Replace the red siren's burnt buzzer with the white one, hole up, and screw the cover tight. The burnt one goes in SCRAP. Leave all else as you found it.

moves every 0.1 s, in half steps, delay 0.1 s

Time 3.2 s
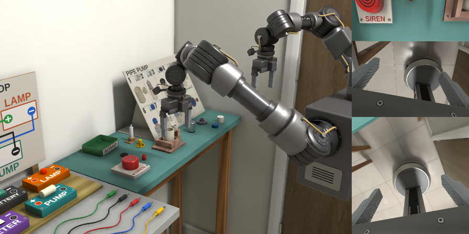C521 R587618647500600500570500571110e648551663 L499642593500600500570500571110e520564534

hold
R500498500 L500498500
R500490500e500490500 L500490500e500490500
R500480500e500480500 L500480500e500480500
R501468499e500468500 L501468499e500468500
R501460499e500460500 L501460499e500460500
R501450499e501452499 L501450499e500452500
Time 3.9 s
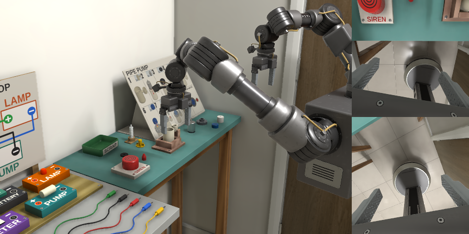C521 R587615647500600500570500571110e648548663 L499639593500600500570500571110e520561534

R500442500e501446496 L500442500e503448500
R500442500e501448496 L500442500e503448500
R500448500e500452497 L500448500e501450501
R500454500e500454500 L500454500e500454500
R500454500e500454500 L501454501e500454500
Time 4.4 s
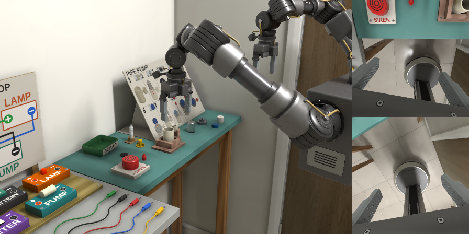C521 R587602647500600500570500571110e648536662 L499626593500600500570500571110e521549534

R500452500e500452500 L501452501e500452500
R500450500e500452500 L500450500e501450501
R500452500e500452500 L500452500e500452500
R501452501e500452500 L500452500e500452500
R501454501e501452501 L500454500e499454499
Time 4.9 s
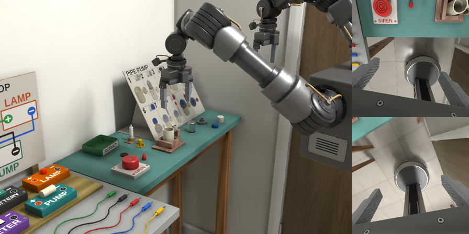C521 R587591647500600500570500571110e648525662 L499615593500600500570500571110e521538535

R500452500e501452501 L500452500e500452500
R501454499e499454501 L500454500e500454500
R501452499e500454500 L500452500e500452500
R500452500e500452500 L500452500e500452500
R500452500e500452500 L501452499e500452500
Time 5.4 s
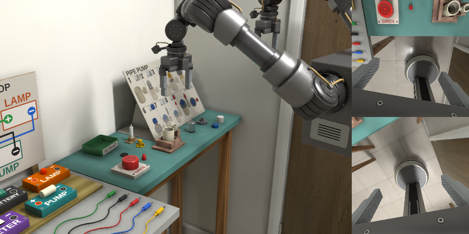C521 R587579647500600500570500571110e648514662 L499603593500600500570500571110e521526535

R500454500e500452500 L501452499e500454500
R500454500e500454500 L500454500e500454500
R500454500e500454500 L500454500e500454500
R500454500e500454500 L500454500e500454500
R500454500e500454500 L500454500e500454500
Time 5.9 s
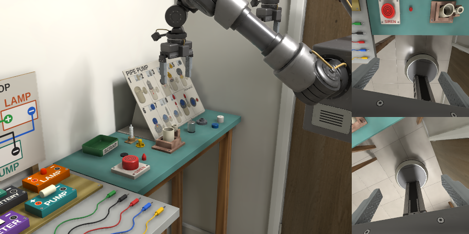C521 R587568647500600500570500571110e648502662 L499592593500600500570500571110e521515534

R501454499e501454501 L501454501e500454500
R501456499e500456503 L501458501e497456500
R501462501e499458507 L500462500e496458499
R501472501e499466507 L501472499e496466499
R500484500e499480504 L500484500e497478500
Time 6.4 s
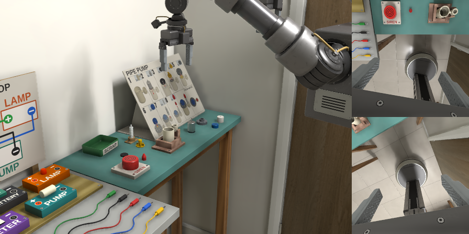C521 R587558647500600500570500571110e648491663 L499582593500600500570500571110e520505535

L500494500
hold
hold
hold
hold
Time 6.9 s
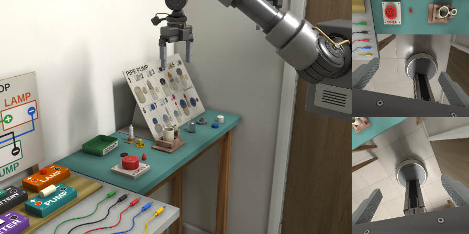C521 R587556647500600500570500571110e648489663 L499580593500600500570500571110e520502534

B500500501
B500500506
B500500515
B500500526
L499500496 B500500535
R497498494 L499500493 B500500543
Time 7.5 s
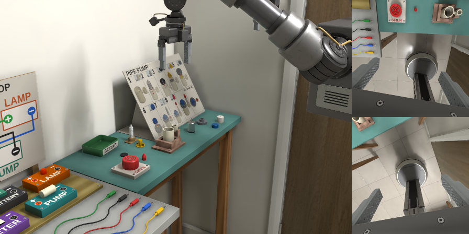C521 R583556644500600500567500575110e644489663 L498580586500600500567500575110e521502530

B500500551
B500500558
L500498497 B500500565
B500500570
R499500499 B500500576
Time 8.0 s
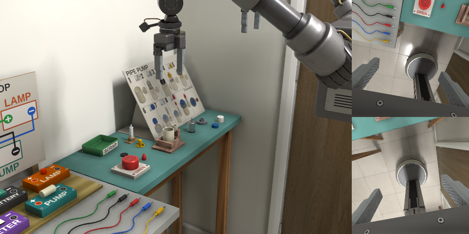C521 R566556628500600500550500586110e623489659 L494580553500600500550500586110e528502505

B500500580
B500500582
B500500586
B500500586
L503498500 B500500587
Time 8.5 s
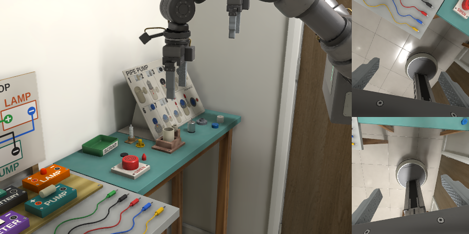C521 R547556599500600500523500597110e594489646 L501580507500600500523500597110e547502471

B500500585
B500500582
B500500580
B500500576
B500500571
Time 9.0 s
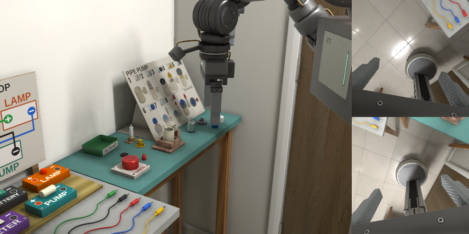C521 R539556566500600500493500600110e568489624 L521580464500600500493500600110e576502443

B500500565
B500500558
L500500503 B500500550
L499500504 B500500542
R500500506 B500500534
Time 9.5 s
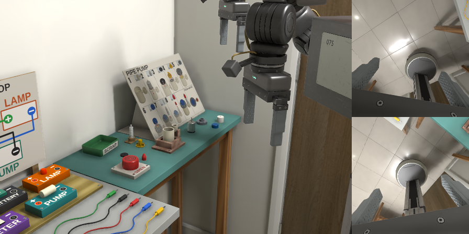C521 R539556541500600500472500596110e555489604 L544580438500600500472500596110e603502429

B500500525
L497498503 B500500516
R499498504 L496498504
B506500501
B517500499
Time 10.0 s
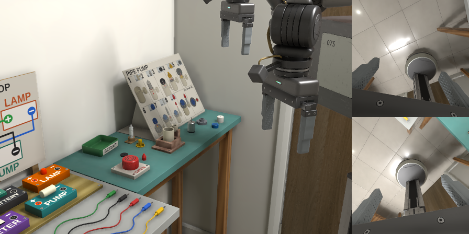C521 R540556534500600500466500594110e551489596 L551580432500600500466500594110e613502425

B529500499
L490506496 B540500499
B549500499
B558500499
B562500498
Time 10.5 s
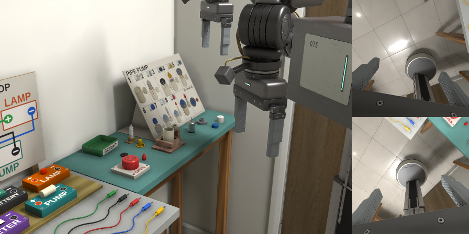C521 R522555528500600500466500594110e536489591 L533580426500600500466500594110e598502420

B565500498
B565500498
R501500501 B563500499
B559500499
B552500499
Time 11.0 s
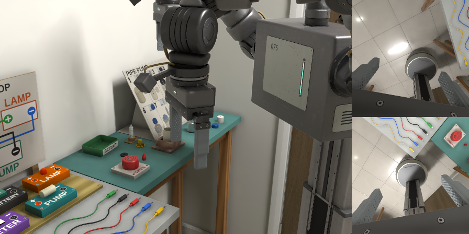C521 R490556518500600500466500594110e505489580 L501580415500600500466500594110e566502409

B544500499
B533500500
B521500500
B509500499
B501500492
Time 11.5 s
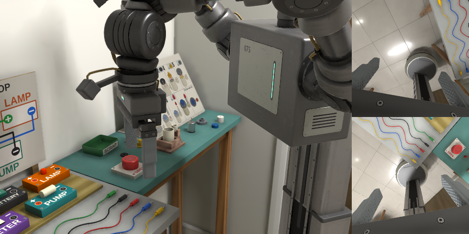C521 R472556511501600500467500594110e486489573 L483580409501600500467500594110e546502402

B499500479
R504498504 L504496504 B500500463
L494500506 B500500449
R489504506 L489502506 B500500437
R493502507 L492502506 B500500429
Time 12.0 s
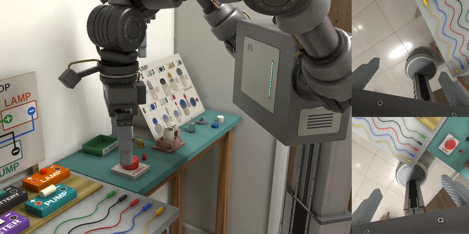C521 R473555525500600500478500597110e490489583 L471580422500600500478500598110e534502407

B500500425
L504496504 B500500425
B500500428
B500500434
L500502497 B500500443
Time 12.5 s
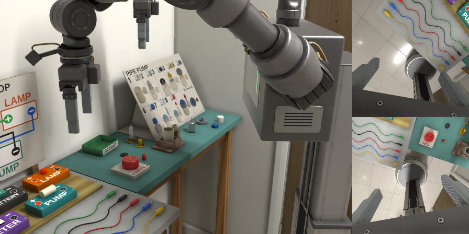C521 R476555556500600500504500600110e507489606 L446579457500600500504500600110e503502425

B500500455
L501500496 B500500470
R501500496 L503498494 B500500486
R501498493 L503498492
L503500492
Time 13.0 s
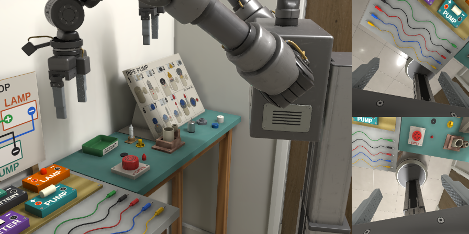C521 R479556569500600500516500599110e519489617 L438579475500600500516500599110e489502438

R500500494
hold
hold
hold
hold
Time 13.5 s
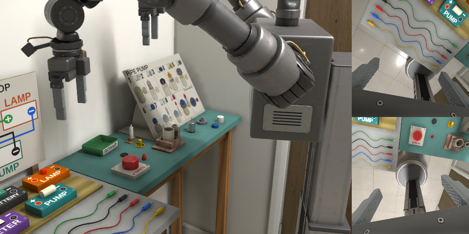C521 R479556568500600500516500599110e519489616 L439580473500600500516500599110e490502437

hold
hold
hold
hold
R497516506500498500467
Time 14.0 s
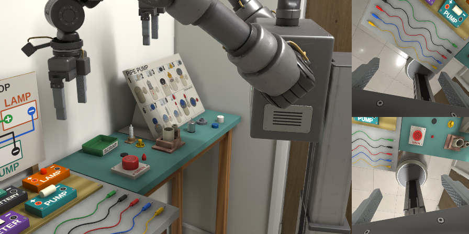C521 R479556568500600500516500599110e519489617 L439580473500600500516500599110e490502437

R493536510500494500500
R486566514500488500500
R480588517500484500500e465544530
R476608521500482500500e469542528
R473616524500480500500e469546526
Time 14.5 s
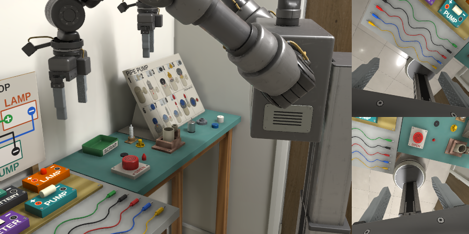C521 R476569571500600500508500600077e514495620 L439579473500600500516500599110e490502437

R475620526500478500500e462556524
R475620526500480500500e458566523
R475620526499484501500e459568521
R475620526499488501500e458578520
R475620526499492501500e458586520
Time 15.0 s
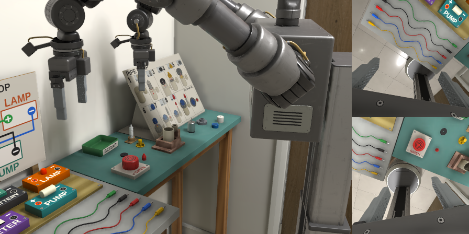C521 R470598577500600500492500600077e505508625 L439580473500600500516500599110e490502437

R475620526
R475620526
R475620526
R473620524
R475620526e476580499
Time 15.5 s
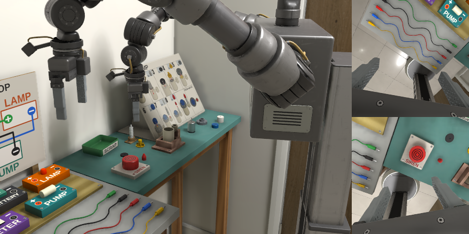C521 R464627583501600500490500599077e496529629 L439580473500600500516500599110e490502437

R476620524
R476618524
R477610520e487594501
R480594517501500501500e492588497
R489574511e493566499
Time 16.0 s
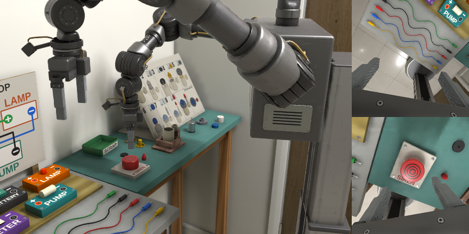C521 R458654588500600500490500599077e491550629 L439580473500600500516500599110e490502437

R494550506e496542496
R497524503e497516497
hold
hold
hold
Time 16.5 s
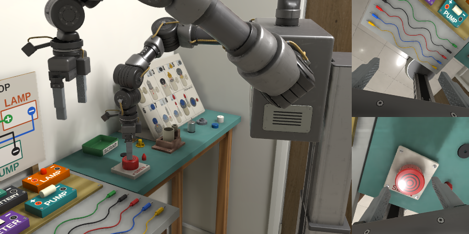C521 R457663590500600500490500599077e490559628 L439580473500600500516500599110e490502437

hold
R501516499500516500497
R503534497500530500500
R503548497500540500500
R500544500500542500500e506560503
R500538500500544500500e511564511
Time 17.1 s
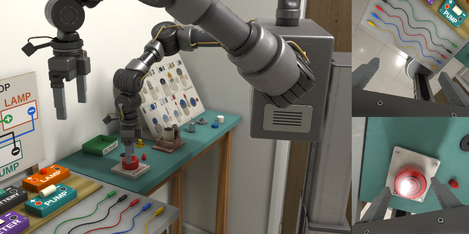C521 R457668589500600500505500600074e490564627 L439580473500600500516500599110e490502437

R501528501499540501500e511556514
R501516501499526501500e506536506
R500504500500512500500
hold
R501500499500500500460
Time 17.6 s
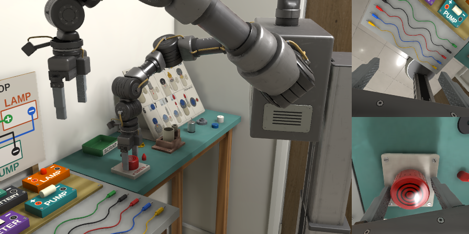C521 R457674589500600500531500595074e492575629 L439579474500600500516500599110e490502437

R500500500500500500460
R499500501500500500460
R499500501500500500460
R499500501500494500490
R499500501500462500490
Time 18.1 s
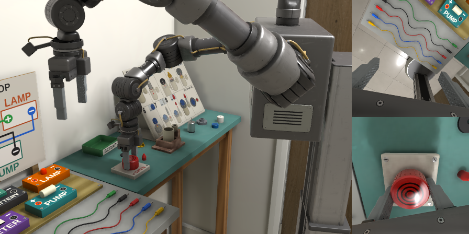C521 R457674589500600500531500595059e492575629 L439579473500600500516500599110e490502437

R499500501500424500490
R499500501500392500500e490470487
R499500499500376500500
R499500499500370500500
R499500499500370500500
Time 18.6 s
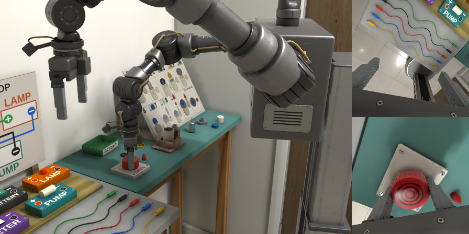C521 R457674589500600500473500596059e491571627 L439579473500600500516500599110e490502437

R499500499499372501500
R499500499499372501500
R500500497500372500500e499494496
R500500497500372500500
R500500497500372500500e501502501
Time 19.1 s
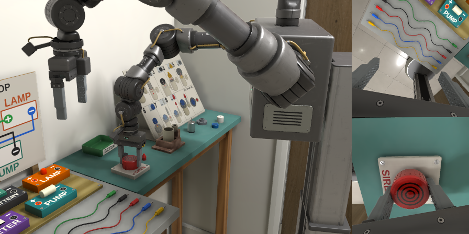C521 R457674590500600500403500524059e489565624 L439580473500600500516500599110e490502437

R500500497500372500500e501502501
R503500497500374500500
R503500497500374500500e500498500
R503500497500372500500e501500501
R503500497500374500500e501500501
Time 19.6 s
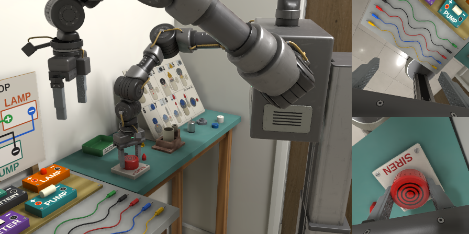C521 R457674590500600500431500428059e489565624 L439580473500600500516500599110e490502437

R503500497500372500500e499502499
R504500499500372500500e501504504
R504500499500372500500e500504503
R503500500500374500500e500498500
R503500500500374500500e500500500
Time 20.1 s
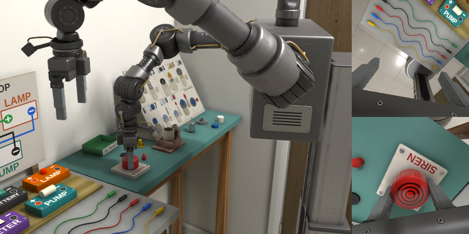C521 R457674589500600500528500404059e489565625 L439580473500600500516500599110e490502437

R503500500500372500500e500500500
R503500500500372500500e500498500
R501500501500372500500e501504504
R501500501500372500500
R501500501500372500500e500500500
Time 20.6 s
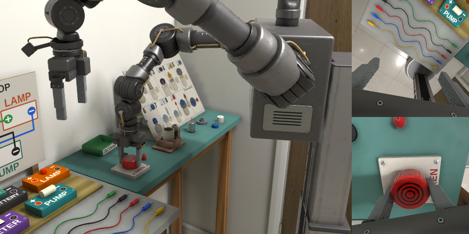C521 R457674589500600500597500475059e489565624 L439580473500600500516500599110e490502437

R501500501500372500500
R501500501500374500500
R500500503501382501500
R499500501501396501500e490462468
R499500501500434500500
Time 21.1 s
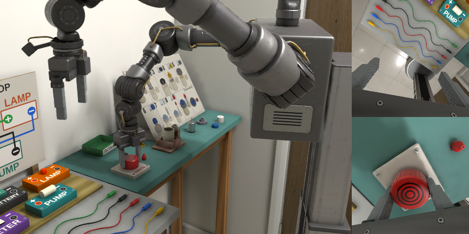C521 R457673589500600500571500571059e488561622 L439579473500600500516500599110e490502437

hold
R499500501
hold
hold
R499500501500498500511
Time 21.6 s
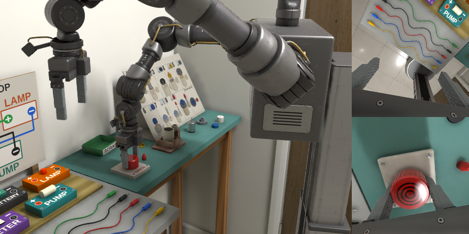C521 R457673589501600500548500588059e487558619 L439580473500600500516500599110e490502437

hold
hold
hold
R501500499500522500500
R501500499500556500500
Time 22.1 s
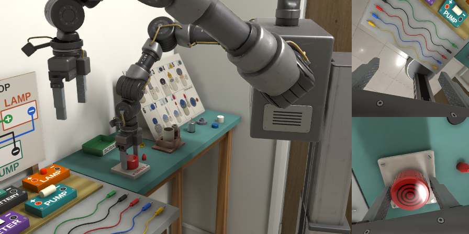C521 R457674589501600500547500588070e487558619 L439580473500600500516500599110e490502437

R501500499500592500500
R500500500500614500500e510540532
R499500501500622500500
R500502503500626500500
R501500501500626500500
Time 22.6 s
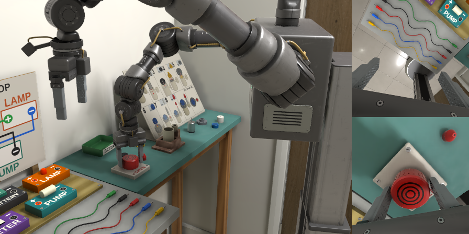C521 R457673589500600500594500535070e489564624 L439580473500600500516500599110e490502437

R501500499500626500500
R501498499500628500500
R500500500500626500500
R500500500500626500500
R500502500500626500500
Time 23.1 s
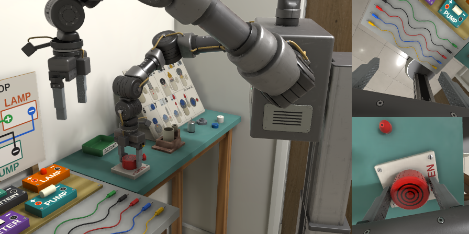C521 R457673589500600499578500437070e491572629 L439580473500600500516500599110e490502437

R501502501501628499500e504518501
R500500500501628499500
R500498497500626500500
R501500499500626500500
R501500501500628500500
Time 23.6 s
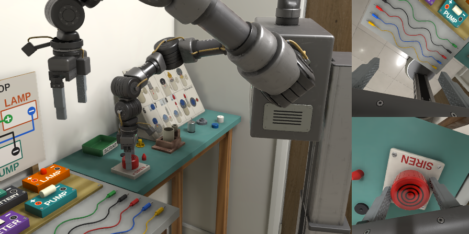C521 R457673589500600500485500401070e493578630 L439580473500600500516500599110e489502437

R500500503500628500500e503514503
R500500500500626500500e499496501
R500498500500626500500e496490499
R501498499500628500500e499498499
R500500500500628500500e500506497
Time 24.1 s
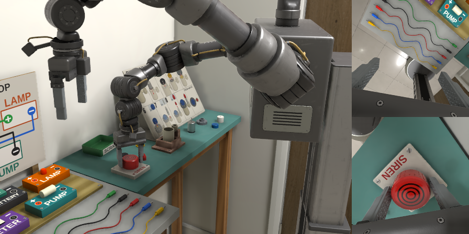C521 R457673589500600500407500463070e494580631 L439580473500600500516500599110e490502437

R500502500500626500500e499506496
R500500500500626500500e499496499
R500500500500628500500
R500498500500628500500e500498500
R501500501499628499500e500502500
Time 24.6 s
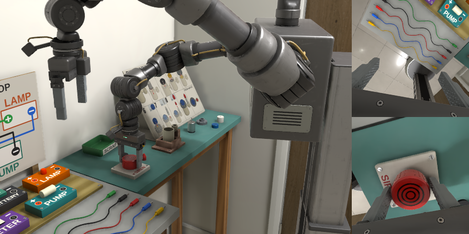C521 R457673589500600500421500562070e494581631 L439580473500600500516500599110e490502437

R500498500500626500500e497494497
R501502501500622500500e500504500
R500500500500614500500
R500500500500586500500
R500500500500548500500
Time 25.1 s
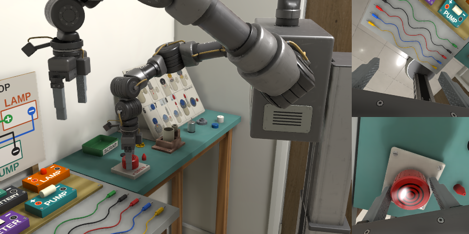C521 R457674589500600500511500599070e494582631 L439580473500600500516500599110e490502437

hold
hold
R501498499500498500460
R501498499500498500460
R500500500500500500460
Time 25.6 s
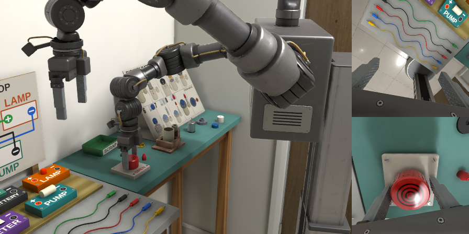C521 R457674589500600500531500595070e494583631 L439580473500600500516500599110e490502437

R500500500500500500460
R500500500500500500490
R500500500500500500490
R500500500500500500490
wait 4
R500500500500462500500
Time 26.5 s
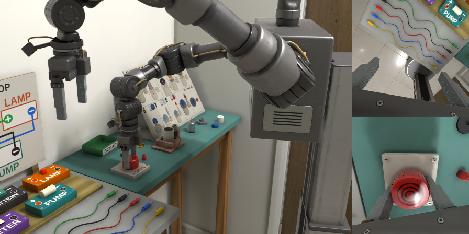C521 R457673589500600500531500595059e494583631 L439580473500600500516500599110e490502437

R500498500500424500500
R500498500500392500500e493470499
R500498500500380500500
R500496500500374500500
R500496500500372500500
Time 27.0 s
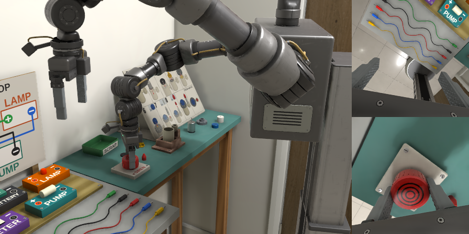C521 R457673589500600500462500592059e493579630 L439579473500600500516500599110e490502437

R500496500500372500500e491466494
R501496499500372500500
R501494499500372500500
R501494499500372500500e491466489
R501494499500372500500
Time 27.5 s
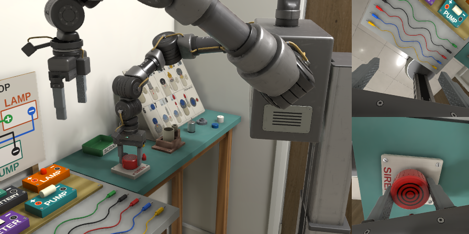C521 R457673590500600500401500514059e491572629 L438580473500600500516500599110e490502437

R501494499500372500500
R501494499500374500500e491466483
R501494499500374500500
R501494499500372500500e496480490
R501494499500372500500e499496499
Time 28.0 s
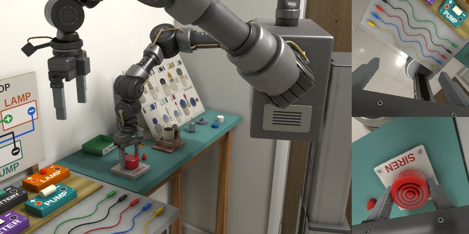C521 R457673589500600500438500421059e489565625 L438580473500600500516500599110e490502437

R501494499500372500500e500504503
R503494500500372500500
R503494500500372500500e499494499
R503494500500374500500e499502501
R503494500500374500500
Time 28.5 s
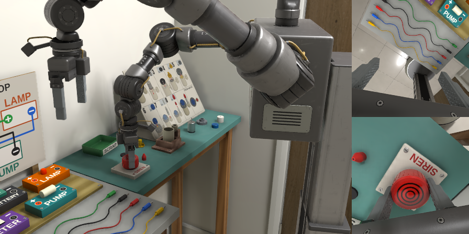C521 R457673589500600500538500408059e489564624 L438580473500600500516500599110e490502437

R503494500500374500500e501496501
R503494500500372500500e501502504
R501494501500372500500
R501494501500372500500e501494501
R501496501500372500500
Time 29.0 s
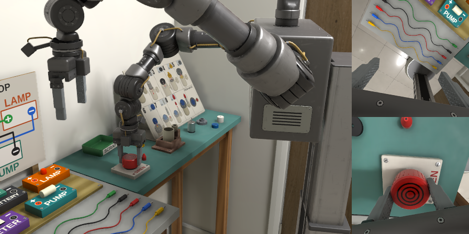C521 R457672589500600500599500486059e489564625 L438580473500600500516500599110e490502437

R503500500500372500500
R500500500500374500500
R500500500500382500500
R500500500500396500500
R500498500500432500500
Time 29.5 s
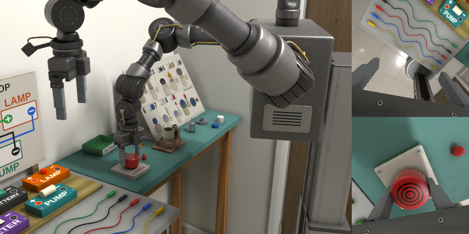C521 R457672589500600500565500576059e488559622 L439580473500600500516500599110e490502437

R500498500500470500500e497488492
hold
hold
hold
R501478499
R504456501
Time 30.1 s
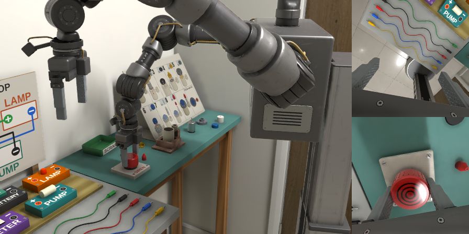C521 R457672589500600500547500588059e487557619 L439580473500600500516500599110e490502437

R517446508
R537454522
R567470538
R588484553e533486586
R601506560e541522606
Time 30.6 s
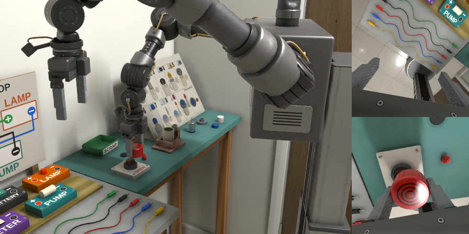C521 R463662593500600500547500588059e490547626 L439580473500600500516500599110e490502437

R596528559e543548602
R578554546
R552570532e511548525
R527568515e493532490
R510554504e486518475
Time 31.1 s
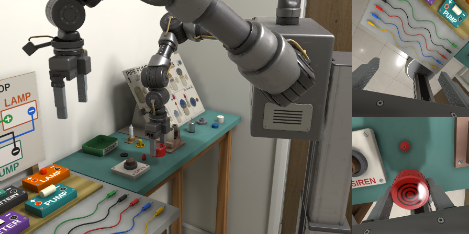C521 R483670605500600500547500588059e498556645 L439579474500600500516500599110e489502437

R501534499e486508475
R501524499e491508483
R501512501e496504493
hold
hold
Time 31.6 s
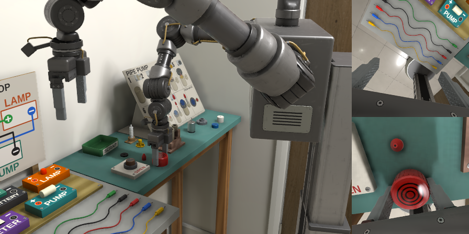C521 R484679605500600500547500588059e495559640 L439580473500600500516500599110e490502437

hold
hold
R500502500500500500514
hold
hold
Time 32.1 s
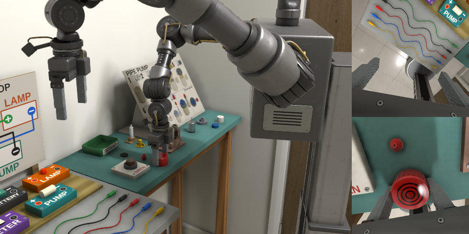C521 R484679605500600500547500588065e495559640 L439580473500600500516500599110e490502437

hold
R500488500
R500466500e510486518
R497440497e519478532
R493418496e527474547
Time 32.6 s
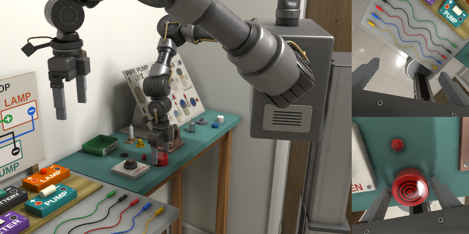C521 R484675605500600500547500588073e496558641 L439580473500600500516500599110e490502437

R474414486500500500474e516472524
R448428471
R423452452
R406476444e460478421
R404502441e457488407
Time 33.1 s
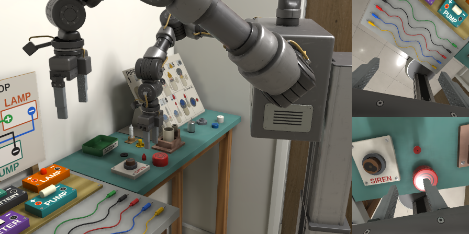C521 R474659599500600500547500588047e497551643 L439579474500600500516500599110e490502437

R409526447e457500396
R433544459e467514411
R460554478e477526432
R484554493e487530465
R496544499e493526484
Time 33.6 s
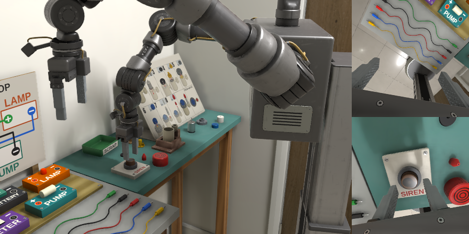C521 R457667589501600500547499588047e488552621 L439580473500600500516500599110e490502437

R500528500e497518492
hold
hold
R500500500
R500500500500500500460
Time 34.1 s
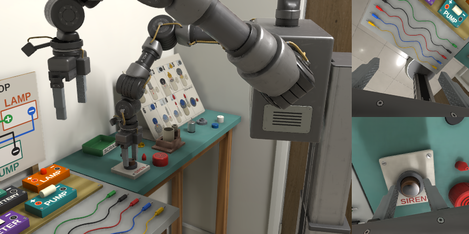C521 R457672589500600500547500588047e487556619 L439580473500600500516500599110e490502437

R500500500500500500460
R500500500500500500460
R500500500499500501460
hold
hold
hold
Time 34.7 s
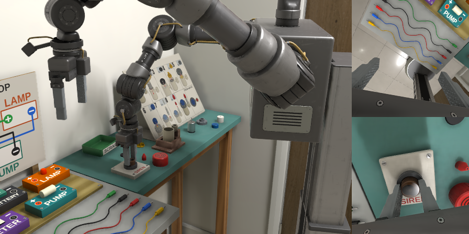C521 R457672589500600500547500588031e487556619 L439580473500600500516500599110e490502437

hold
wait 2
R501484499500500500500
R500466500
R496440504500502500500
R490422513500506503500
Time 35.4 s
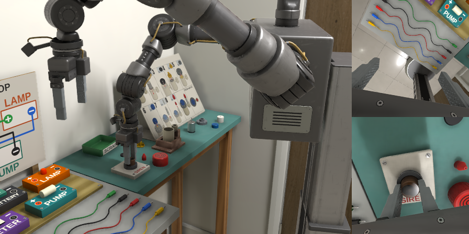C521 R457670589500600500547500588030e488555620 L438580473500600500516500599110e490502437

R475424540501512504500
R455440568501520507500
R434460595501526510500
R427478605501528513500
R423492609501530516500
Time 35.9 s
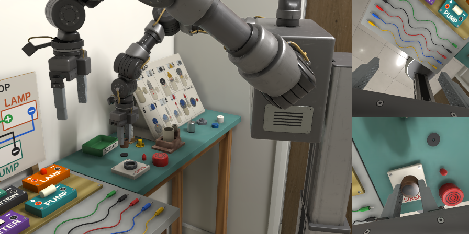C521 R449655600495600501557502582030e491544627 L439579473500600500516500599110e490502437

R424498611503530517500
R424506608501530518500
R426514604500530517500
R433532594499528516500
R442546581499526513500
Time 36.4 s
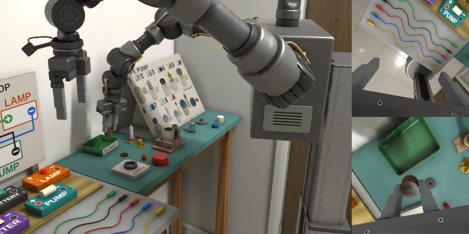C521 R431655626483599504575510566030e493550635 L439579473500600500516500599110e490502437

R461554554499520510500
R479548527500514508500
R493530507
hold
hold
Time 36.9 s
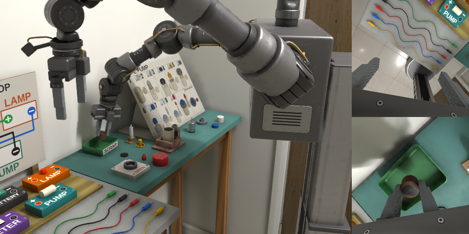C521 R422665638477597506583516554030e492563634 L438580474500600500516500599110e490502437

hold
hold
R500518500
R500536500
R500544500
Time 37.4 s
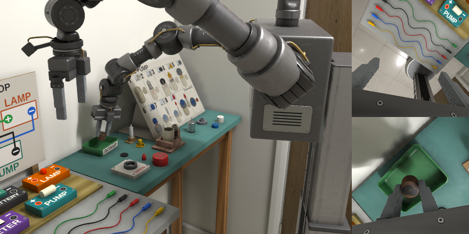C521 R422666638477597506583517554030e492564634 L439580473500600500516500599110e490502437

R500536500
R500526500
R500520500500500500511
R500510500
hold
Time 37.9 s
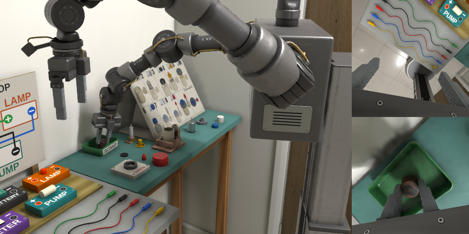C521 R422674638477597506583516554030e492572631 L439580473500600500516500599110e490502437

hold
hold
hold
R500478500
R504454501499502501508
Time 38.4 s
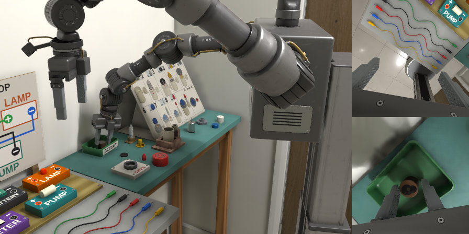C521 R422674638477597506583516554041e492572631 L439580473500600500516500599110e490502437

R523430500497508500500
R551424500496516499500
R579432500494524500500
R605452502492530500500
R619474505490532499500e568468602
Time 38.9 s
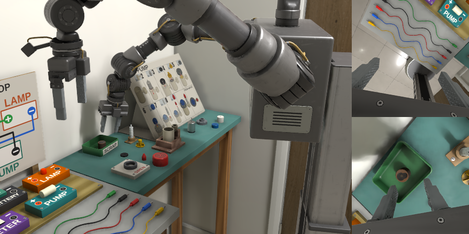C521 R432659638477597506588518543049e496556642 L439580473500600500516500599110e490502437

R625486511492534497500e578496603
R623494518492534497500e580514596
R623500521491534494500e584522589
R622500528491534494500
R623504532491534494500
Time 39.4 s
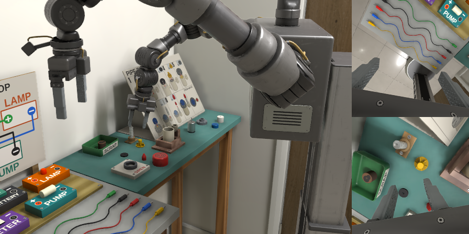C521 R461656641480598505597519516049e515553665 L439579474500600500516500599110e490502437

R620500538493534496500
R618500543491532494500
R615502549491532494500e606520560
R613502556491534494500
R609502560494534494500
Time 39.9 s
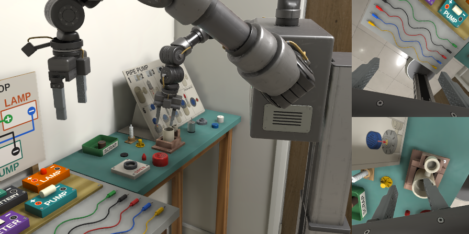C521 R489657651485599503598515488049e537556681 L439580473500600500516500599110e490502437

R605500565494534494500
R602500567496534493500
R599500573496534493500
R595500577494534494500
R592500583494534494500
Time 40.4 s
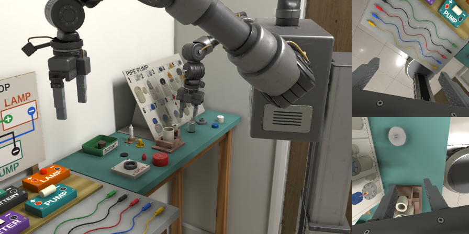C521 R514657667490600503591510461049e565559690 L439580473500600500516500599110e490502437

R588500587496534493500
R584500592497534494500
R581500594497534494500
R578500597497534494500
R575502597497534494500
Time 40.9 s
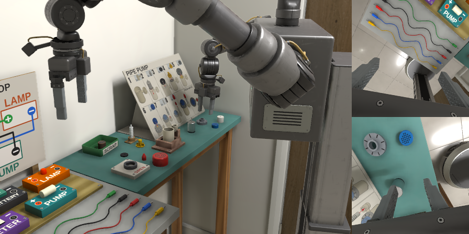C521 R534657689495600501577504436049e591562691 L439580473500600500516500599110e490502437

R570504600499534496500e544514490
R567512600500534494500
R560524599500534494500
R548544585500532497500
R537560568500530497500
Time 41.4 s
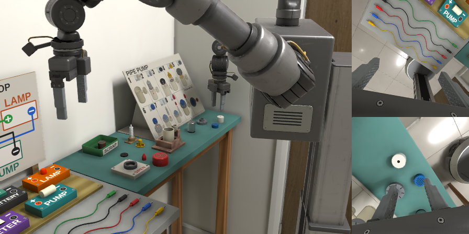C521 R551660712499600499556500417049e601564689 L439579473500600500516500599110e490502437

R520560540501524499500
R510550518501516499500
R501530504503508500500
hold
hold
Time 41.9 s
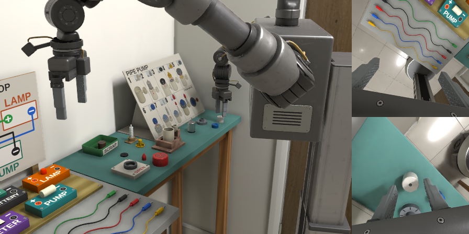C521 R554671720500600500543500410049e594564690 L439580474500600500516500599110e490502437

R501498499500500500500
hold
R500506500
R497518500
R497526500
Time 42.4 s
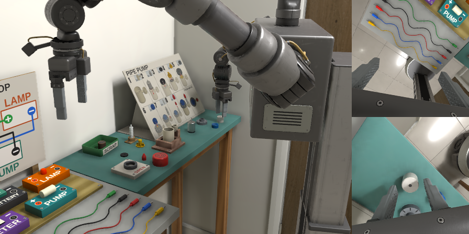C521 R555672719500600500543500410049e593564690 L439579473500600500516500599110e490502437

R499526499
R500518500
hold
hold
hold
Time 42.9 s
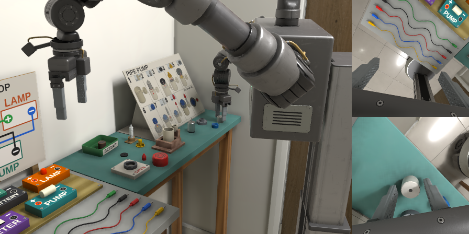C521 R554677720500600500543500410049e589564691 L439580473500600500516500599110e490502437

R499500499500500500460
R499500499500500500460
R499500499500500500460
R501498499500500500467
hold
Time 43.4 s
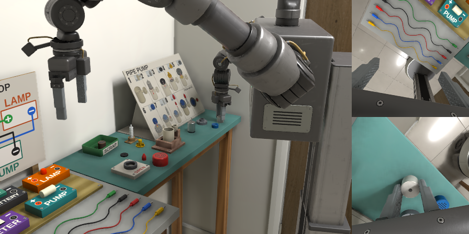C521 R554677719500600500543500410031e589564691 L439580473500600500516500599110e490502437

hold
R500500500
hold
hold
R499478499500498500500
R497452497500496500500
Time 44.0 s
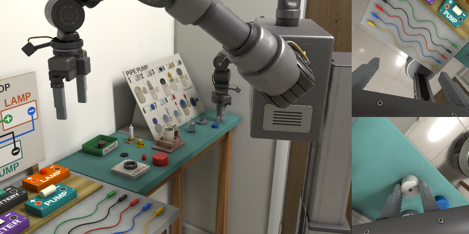C521 R554676719500600500543500410031e590564691 L439580473500600500516500599110e490502437

R490420487499492501500e548488494
R481404473500488500500e545486494
R464406451500482500500e531486497
R450424431499478499500
R436452414499478499500
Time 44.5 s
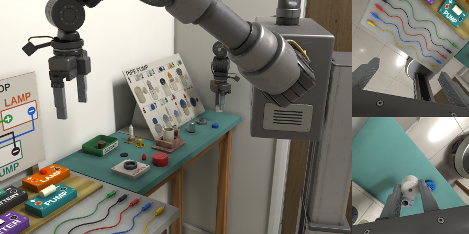C521 R551659715499600500550501413031e599562689 L439579473500600500516500599110e489502437

R426474404499478499500
R425490403500478500500
R426498401500478500500
R427500400499478501500
R426500399497478500500
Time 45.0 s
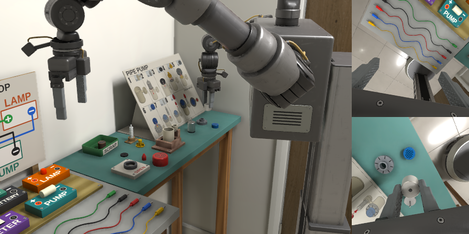C521 R534653693500600500565500424031e590561691 L439580473500600500516500599110e490502437

R426498399497478500500
R425500400500478500500e398494498 Le501500499
R425500400500478500500
R425498400500478500500
R427498400500478500500
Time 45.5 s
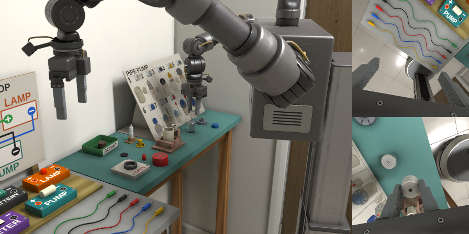C521 R517653670500600500577500437031e568561691 L439580473500600500516500599110e490502437

R427500400500478500500
R427500400499478501500
R426498401499478501500e387494455
R426498401499478501500
R426498401500478500500e384488438
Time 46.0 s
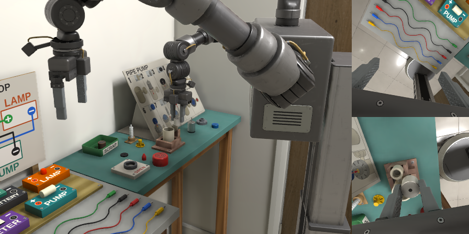C521 R499653646500600500588500452031e541561683 L439580473500600500516500599110e490502437

R427500400500478500500e392494430
R425498400500478500500e395496424
R426500401500478500500e406502418
R426500401500478500500e411502414
R427502400499478501500e419502411
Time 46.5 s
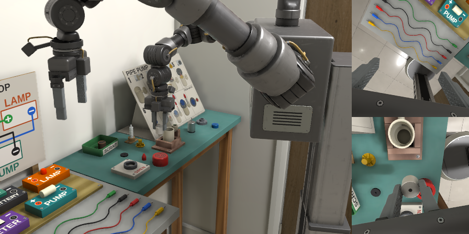C521 R481652622500600500595500468031e515560666 L439579473500600500516500599110e490502437

R426504401499480501500e423502407
R426510401499478501500
R430524406500478500500
R439540417500478500500
R452554432501480501500
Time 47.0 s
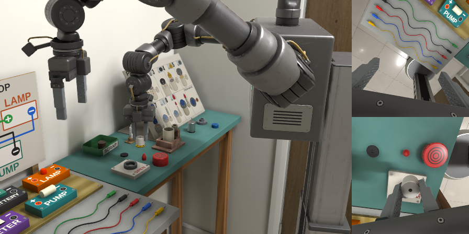C521 R464655599501600500599499486031e497561643 L439580473500600500516500599110e490502437

R470556459500486503500
R486548480500490503500
R496528496
hold
hold
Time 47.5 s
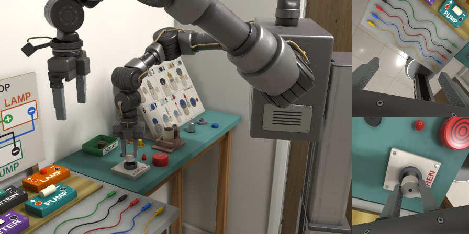C521 R457666589500600500600500497031e491569630 L439580473500600500516500599110e490502437

hold
R500500500
R500506500
R501516501
R501530501
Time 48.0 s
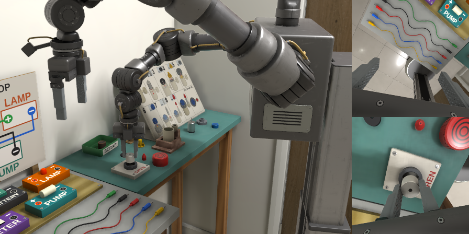C521 R457666589500600500600500497031e492569631 L439580473500600500516500599110e490502437

R501538501
R500540500
R500532500
R501526499
hold
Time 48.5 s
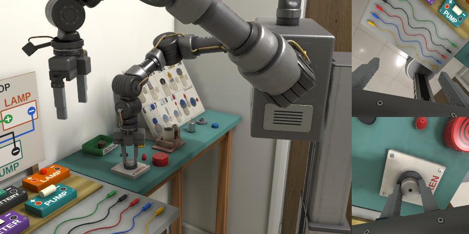C521 R457672589500600500600500497031e492573629 L439579473500600500516500599110e489502437

hold
R500526500499500499500
hold
hold
R500518500
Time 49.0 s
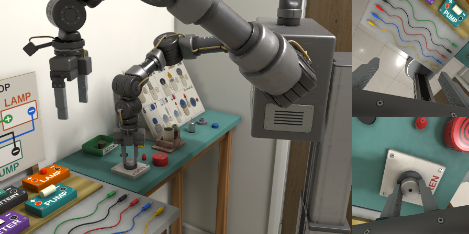C521 R457672589500600500600500497031e491573629 L440579473500600500516500599110e489502437

R500508500
R501502499
R501498499
R501496499
hold
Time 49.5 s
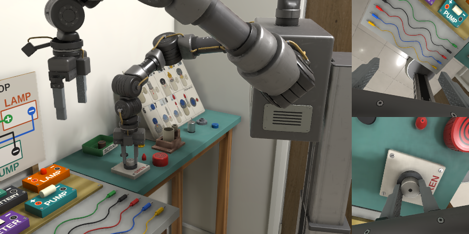C521 R457672589500600500600500497031e492573629 L439580473500600500516500599110e490502437

hold
R501496499500500500516
hold
hold
hold
hold
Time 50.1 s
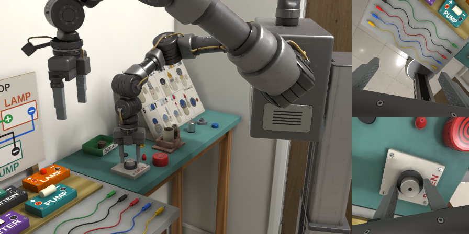C521 R457672589500600500600500497047e492572629 L439579473500600500516500599110e490502437

hold
R499490501
R499470501
R509450506500494500530
R523440514500486500500
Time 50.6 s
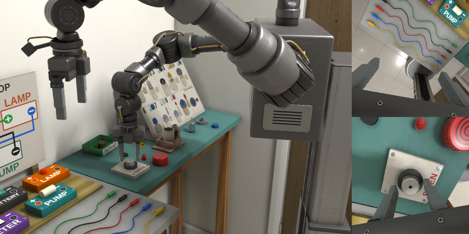C521 R457668589500600500600500497047e492571630 L439580473500600500516500599110e490502437

R548446528500476500500
R569460544500466500500
R588482553500460500500
R595500558500456500500
R587520552500456500500
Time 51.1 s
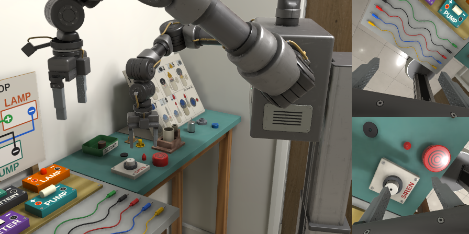C521 R471659598499600500598501522077e497563643 L439580473500600500516500599110e490502437

R571540542500458497500
R550552527500464497500
R526550514501474499500
R509536506500484500500
R501518501
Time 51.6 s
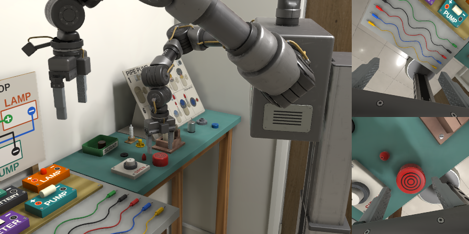C521 R484668605500600500587500549077e504567654 L439579473500600500516500599110e490502437

hold
hold
R501522499
R501544499
R501552499
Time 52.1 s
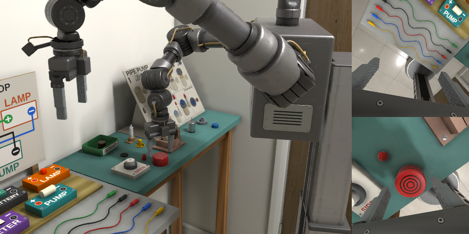C521 R484672605500600500586500551077e504569654 L439579473500600500516500599110e490502437

R500540500e494522486
R500522500501500501500e496508493
hold
R500500500
R500500500500500500460
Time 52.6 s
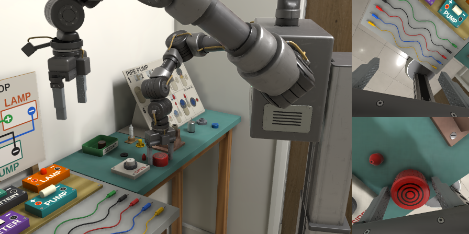C521 R484679605500600500586500551077e504574652 L439580473500600500516500599110e490502437

R500500500500500500460
R500500500500500500460
R500500500500500500460
R500500500500500500490
R500500500500500500490
R501500499500500500490
hold
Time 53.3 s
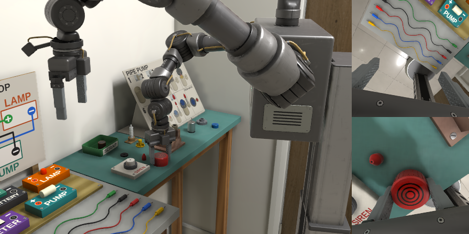C521 R484679605500600500586500551059e504574652 L439580473500600500516500599110e490502437

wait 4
R499476501500498500500
R494450497500492500500
R479424487500480500500
R459418473500468500500
R431432456501458499500
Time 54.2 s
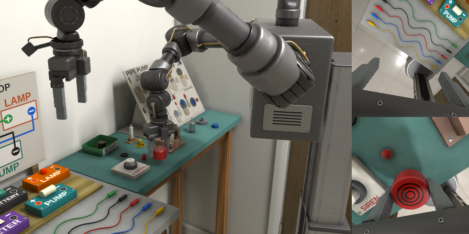C521 R482669604500600500582500557059e503569652 L439579474500600500516500599110e490502437

R409458447501452499500
R411484448500456500500
R423500455500462500500e463486427
R439510462499468501500e461456414 Le499496499
R450516471499474501500e464440405
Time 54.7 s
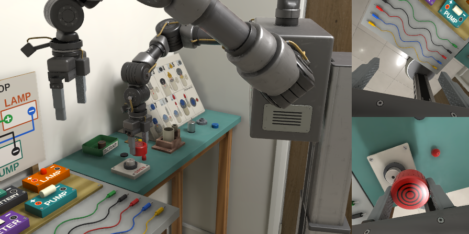C521 R463662593501600500557499582059e494561637 L438580473500600500516500599110e490502437

R463518480500480503500e473446414
R480514489500488500500e486476449
Re494490477
hold
hold
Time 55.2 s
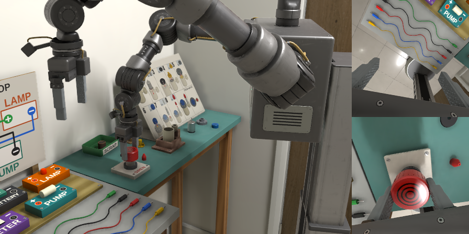C521 R457665589500600500547500588059e488552621 L439580473500600500516500599110e490502437

hold
hold
hold
R500498497
hold
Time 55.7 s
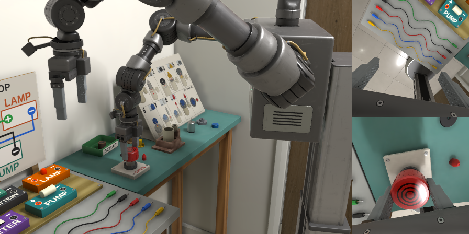C521 R457665589500600500547500588059e488552621 L439580473500600500516500599110e490502437

hold
hold
R501514501
R501526501
R503536500
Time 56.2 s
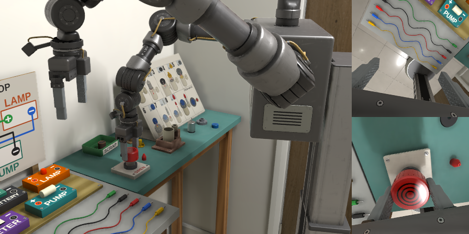C521 R457666589500600500547500588059e488552621 L439579473500600500516500599110e490502437

R500532500
R500526500e496512487
R501518501501504501500e496506493
R500510500500528503500
R501504499500558500500
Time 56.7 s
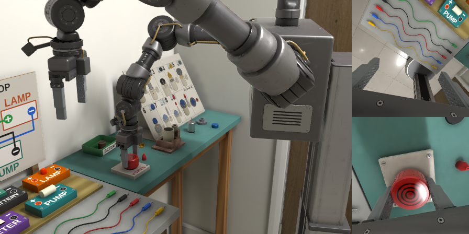C521 R457673589500600500549500587059e487557619 L439580473500600500516500599110e490502437

R501504499500590500500
R501504499499612501500e510542532
R503504500499626501500
R503504500499628501500
R503504500499628501500
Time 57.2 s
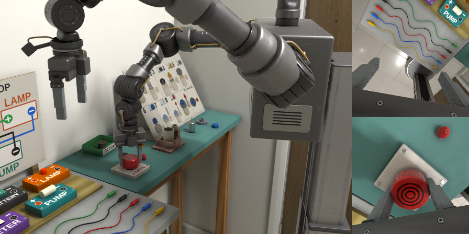C521 R457673589500600500597500525059e489564624 L438580473500600500516500599110e490502437

R503504500499630501500
R503504500499630501500
R503504500499630501500
R503504500499628501500
R503504500499628501500
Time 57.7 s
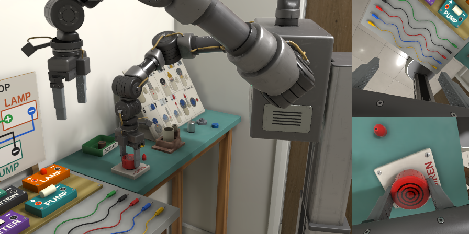C521 R457673589500600500570500429059e491572628 L439580473500600500516500599110e490502437

R503504500499628501500e507526510
R503504500500628503500
R503504500500628503500
R503502500500628503500
R503502500500630503500e509526506
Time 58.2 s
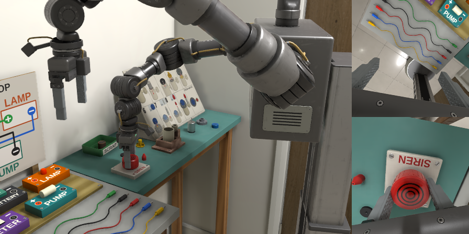C521 R457673589500600500474500403059e493578630 L438580473500600500516500599110e490502437

R503502500501630501500e504510501
R503502500501628501500e501500501
R503502500501630501500e500500500
R503502500501628501500e501504501
R503502500501628501500e501502501
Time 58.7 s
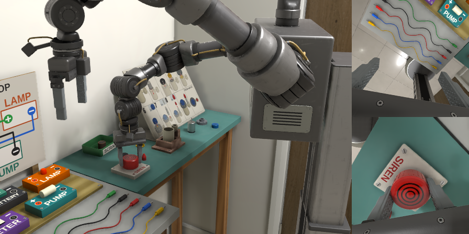C521 R457673589500600500403500475059e494581631 L439580473500600500516500599110e490502437

R503502500501628501500e500502500
R503502500501628501500e499498499
R503502500500630500500
R503502500500628500500e499500499
R503502500500628500500
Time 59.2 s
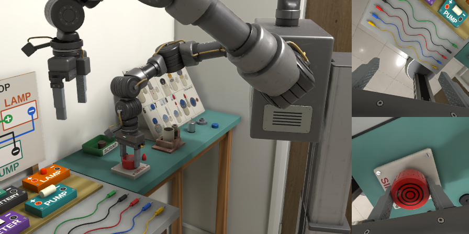C521 R457673589500600500429500571059e494581631 L439580473500600500516500599110e490502437

R503502500500628500500e497496497
R503502500500628500500
R503502500500624500500
R503502500500608500500e506520500
R503502500500588500500
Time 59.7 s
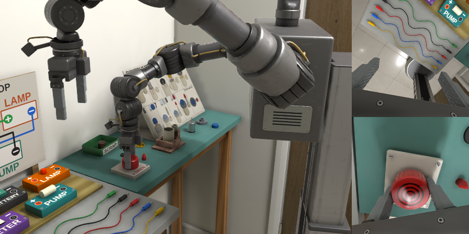C521 R457674589500600500525500597059e494583631 L439580473500600500516500599110e490502437

R503502500500552500500
hold
R503502500500504500500
hold
hold
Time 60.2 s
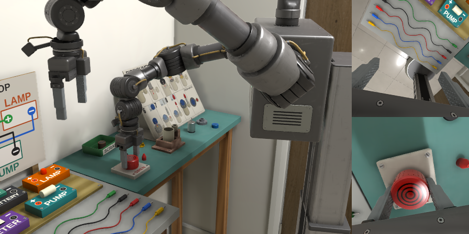C521 R457674589500600500554500584059e495585631 L439580473500600500516500599110e490502437

R503502500500498500511
hold
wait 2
R500500500500500500500
hold
R500500500500488500500
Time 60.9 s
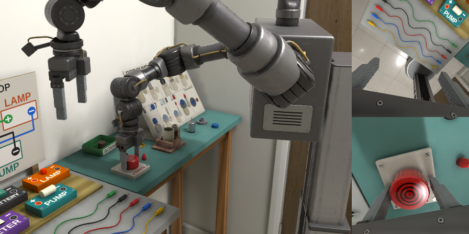C521 R457674589500600500553500585070e495585631 L439580473500600500516500599110e490502437

R500498500500466500500
R500498500500436500500
R500498500500404500500
R500498500500384500500e490472496
R500500500500376500500
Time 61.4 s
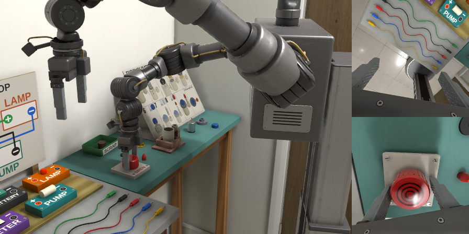C521 R457674589500600500519500598070e495583631 L439580473500600500516500599110e490502437

R500500500500376500500
R500500500500376500500
R500498500501376501500e490468493
R500498500501376501500
R500498500500376500500
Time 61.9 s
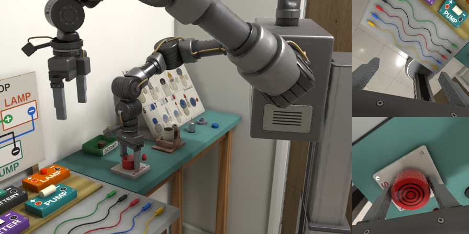C521 R457674589500600500426500568070e492576630 L439580473500600500516500599110e490502437

R500498500501374499500e490466484
R501500501501376499500
R500500500501376501500
R501500499500374500500
R500498500500376500500
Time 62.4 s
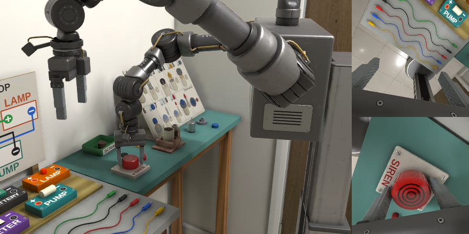C521 R457674589500600500404500472070e490569627 L439580473500600500516500599110e490502437

R501498501500374500500
R500500500500376500500e496490493
R500500500500374500500e500498500
R500500500500376500500e500506503
R499498501500376500500e501498501
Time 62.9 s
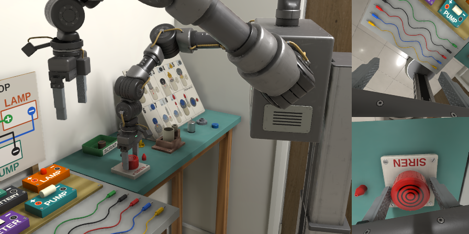C521 R457674589500600500474500403070e489565625 L439580473500600500516500599110e490502437

R500500500500374500500e500502500
R500498500501374501500e501498501
R501500499501376501500e501500501
R500498500500376500500e497498497
R500500500501376499500e499500496
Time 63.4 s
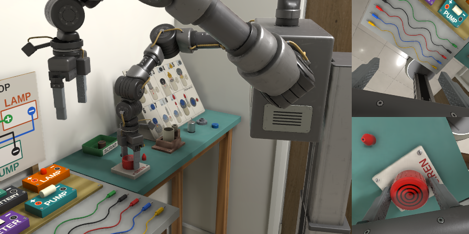C521 R457674589499600500569501428070e489565625 L439580473500600500516500599110e490502437

R500500500500388500500
R500500500500410500500e500506503
R501498501500440500500
R501500501500470500500
hold
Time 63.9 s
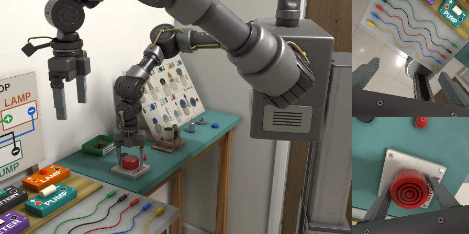C521 R457674589500600500600500502070e489565625 L439580473500600500516500599110e490502437

hold
R500500500500500500460
R500500500500500500460
R500500500500500500460
R503500500500500500460
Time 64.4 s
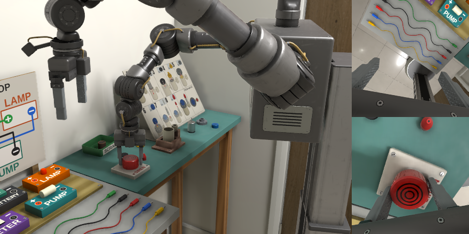C521 R457673589499600500600501506060e489565625 L439580473500600500516500599110e490502438

R503500500500500500490
R503500500500500500490
R503500500500500500490
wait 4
R503500500500524500500
R503500500500550500500
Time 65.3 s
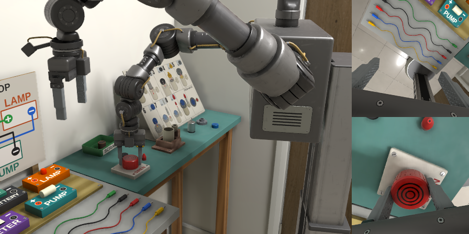C521 R457673589499600500600501506059e489565625 L439580473500600500516500599110e490502438

R503500500500584500500
R503500500500608500500
R503500500499622499500
R503500500499626499500
R503500500500626500500
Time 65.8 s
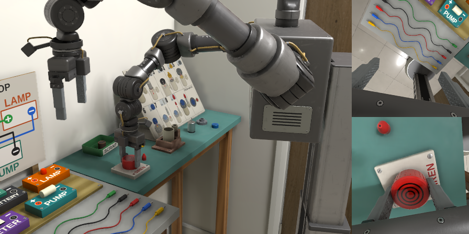C521 R457674589500600500576501435059e490570628 L438580473500600500516500599110e490502438

R503500500500626500500
R503500500499626501500
R503500500499624501500
R504500499499626501500
R504500499499626501500
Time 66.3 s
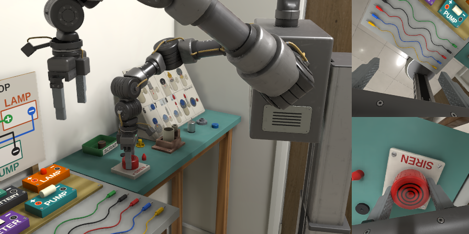C521 R457674589500600501484501401059e493578630 L438580473500600500516500599110e490502438

R504500499499626501500e506518503
R504500499499626501500e504506504
R504500499499626501500e500496503
R503500500499626501500
R503500500500626503500e501500504
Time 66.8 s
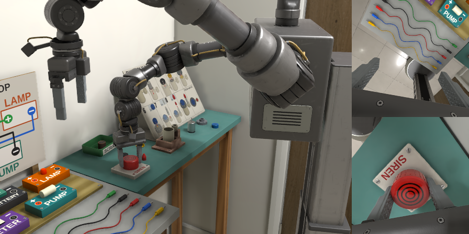C521 R457674589501600500407501463059e494581630 L438580473500600500516500599110e490502437

R503500500500626503500
R503500500500624503500e499494501
R501500499500624503500e500496503
R501500499501624501500e500496500
R501500499501626501500e503502503
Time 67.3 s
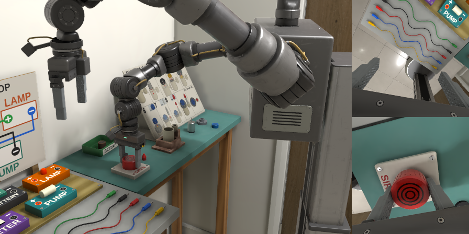C521 R457674589501600500420501561059e494581631 L438580473500600500516500599110e490502437

R503500500501624501500e500502500
R503500500501626501500
R503500500501626501500
R501500499500630500490e507524501
R501500499500614500490
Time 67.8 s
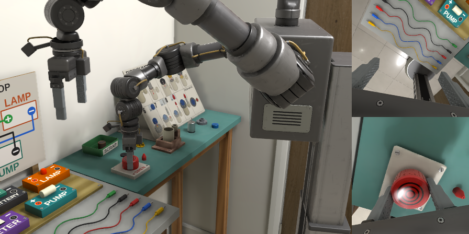C521 R457674589500600500504500600060e495583631 L439580473500600500516500599110e490502437

R500500500500594500490
R499500501500560500490
R499500501500534500490
hold
hold
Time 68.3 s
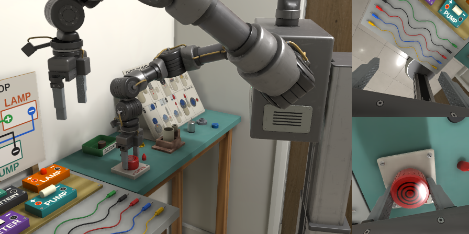C521 R457674589500600500548500588059e495586631 L439580473500600500516500599110e490502437

hold
hold
hold
hold
R499502504
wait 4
R499502504500514500519
hold
hold
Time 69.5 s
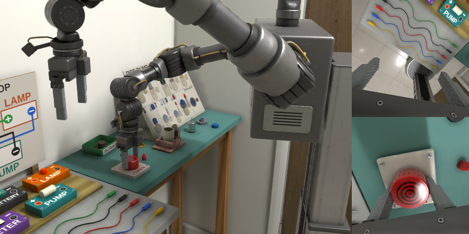C521 R457674589500600500548500588059e495586631 L439580473500600500516500599110e490502437

hold
hold
hold
R500490500e496490499
R499474499e494476503
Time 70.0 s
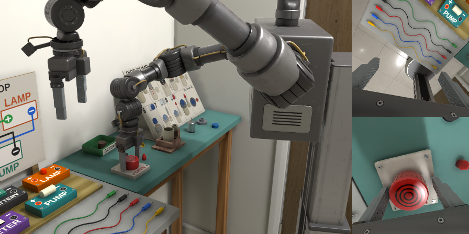C521 R457674590500600500553500585078e496586631 L439580474500600500516500599110e490502437

R499452499500496500500e492454509
R501436499500486500500e489434511
R506428500500466500500e487412513
R517434500500438500500e492414514
R531448503501414499500e500434520
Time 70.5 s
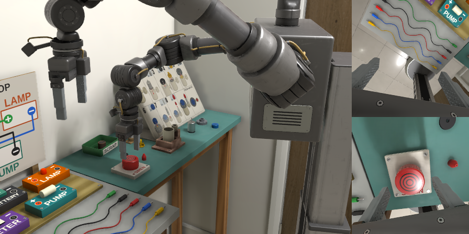C521 R457662590499600500541500591078e493574633 L439580473500600500516500599110e490502437

R542464503501400499500e507454524
R542478503500410497500e504456516
R537484503499430499500e501454513
R525492503500460500500
R514498500500482500500
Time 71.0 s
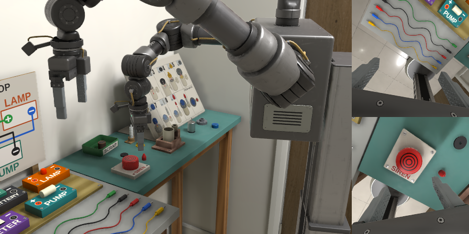C521 R466654590500600500474500596078e494561637 L439579473500600500516500599110e490502437

hold
hold
hold
hold
hold
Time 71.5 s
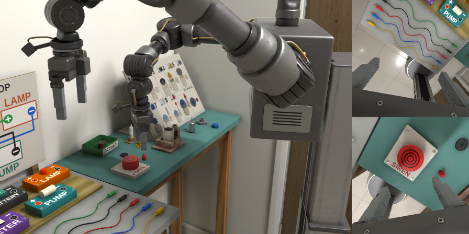C521 R467654590500600500469500595078e494560638 L439580473500600500516500599110e490502437

hold
hold
hold
hold
hold
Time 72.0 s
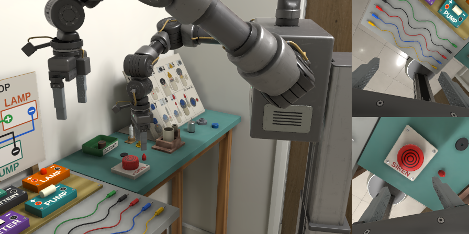C521 R467654590500600500470500595078e494560638 L439580473500600500516500599110e490502437

done
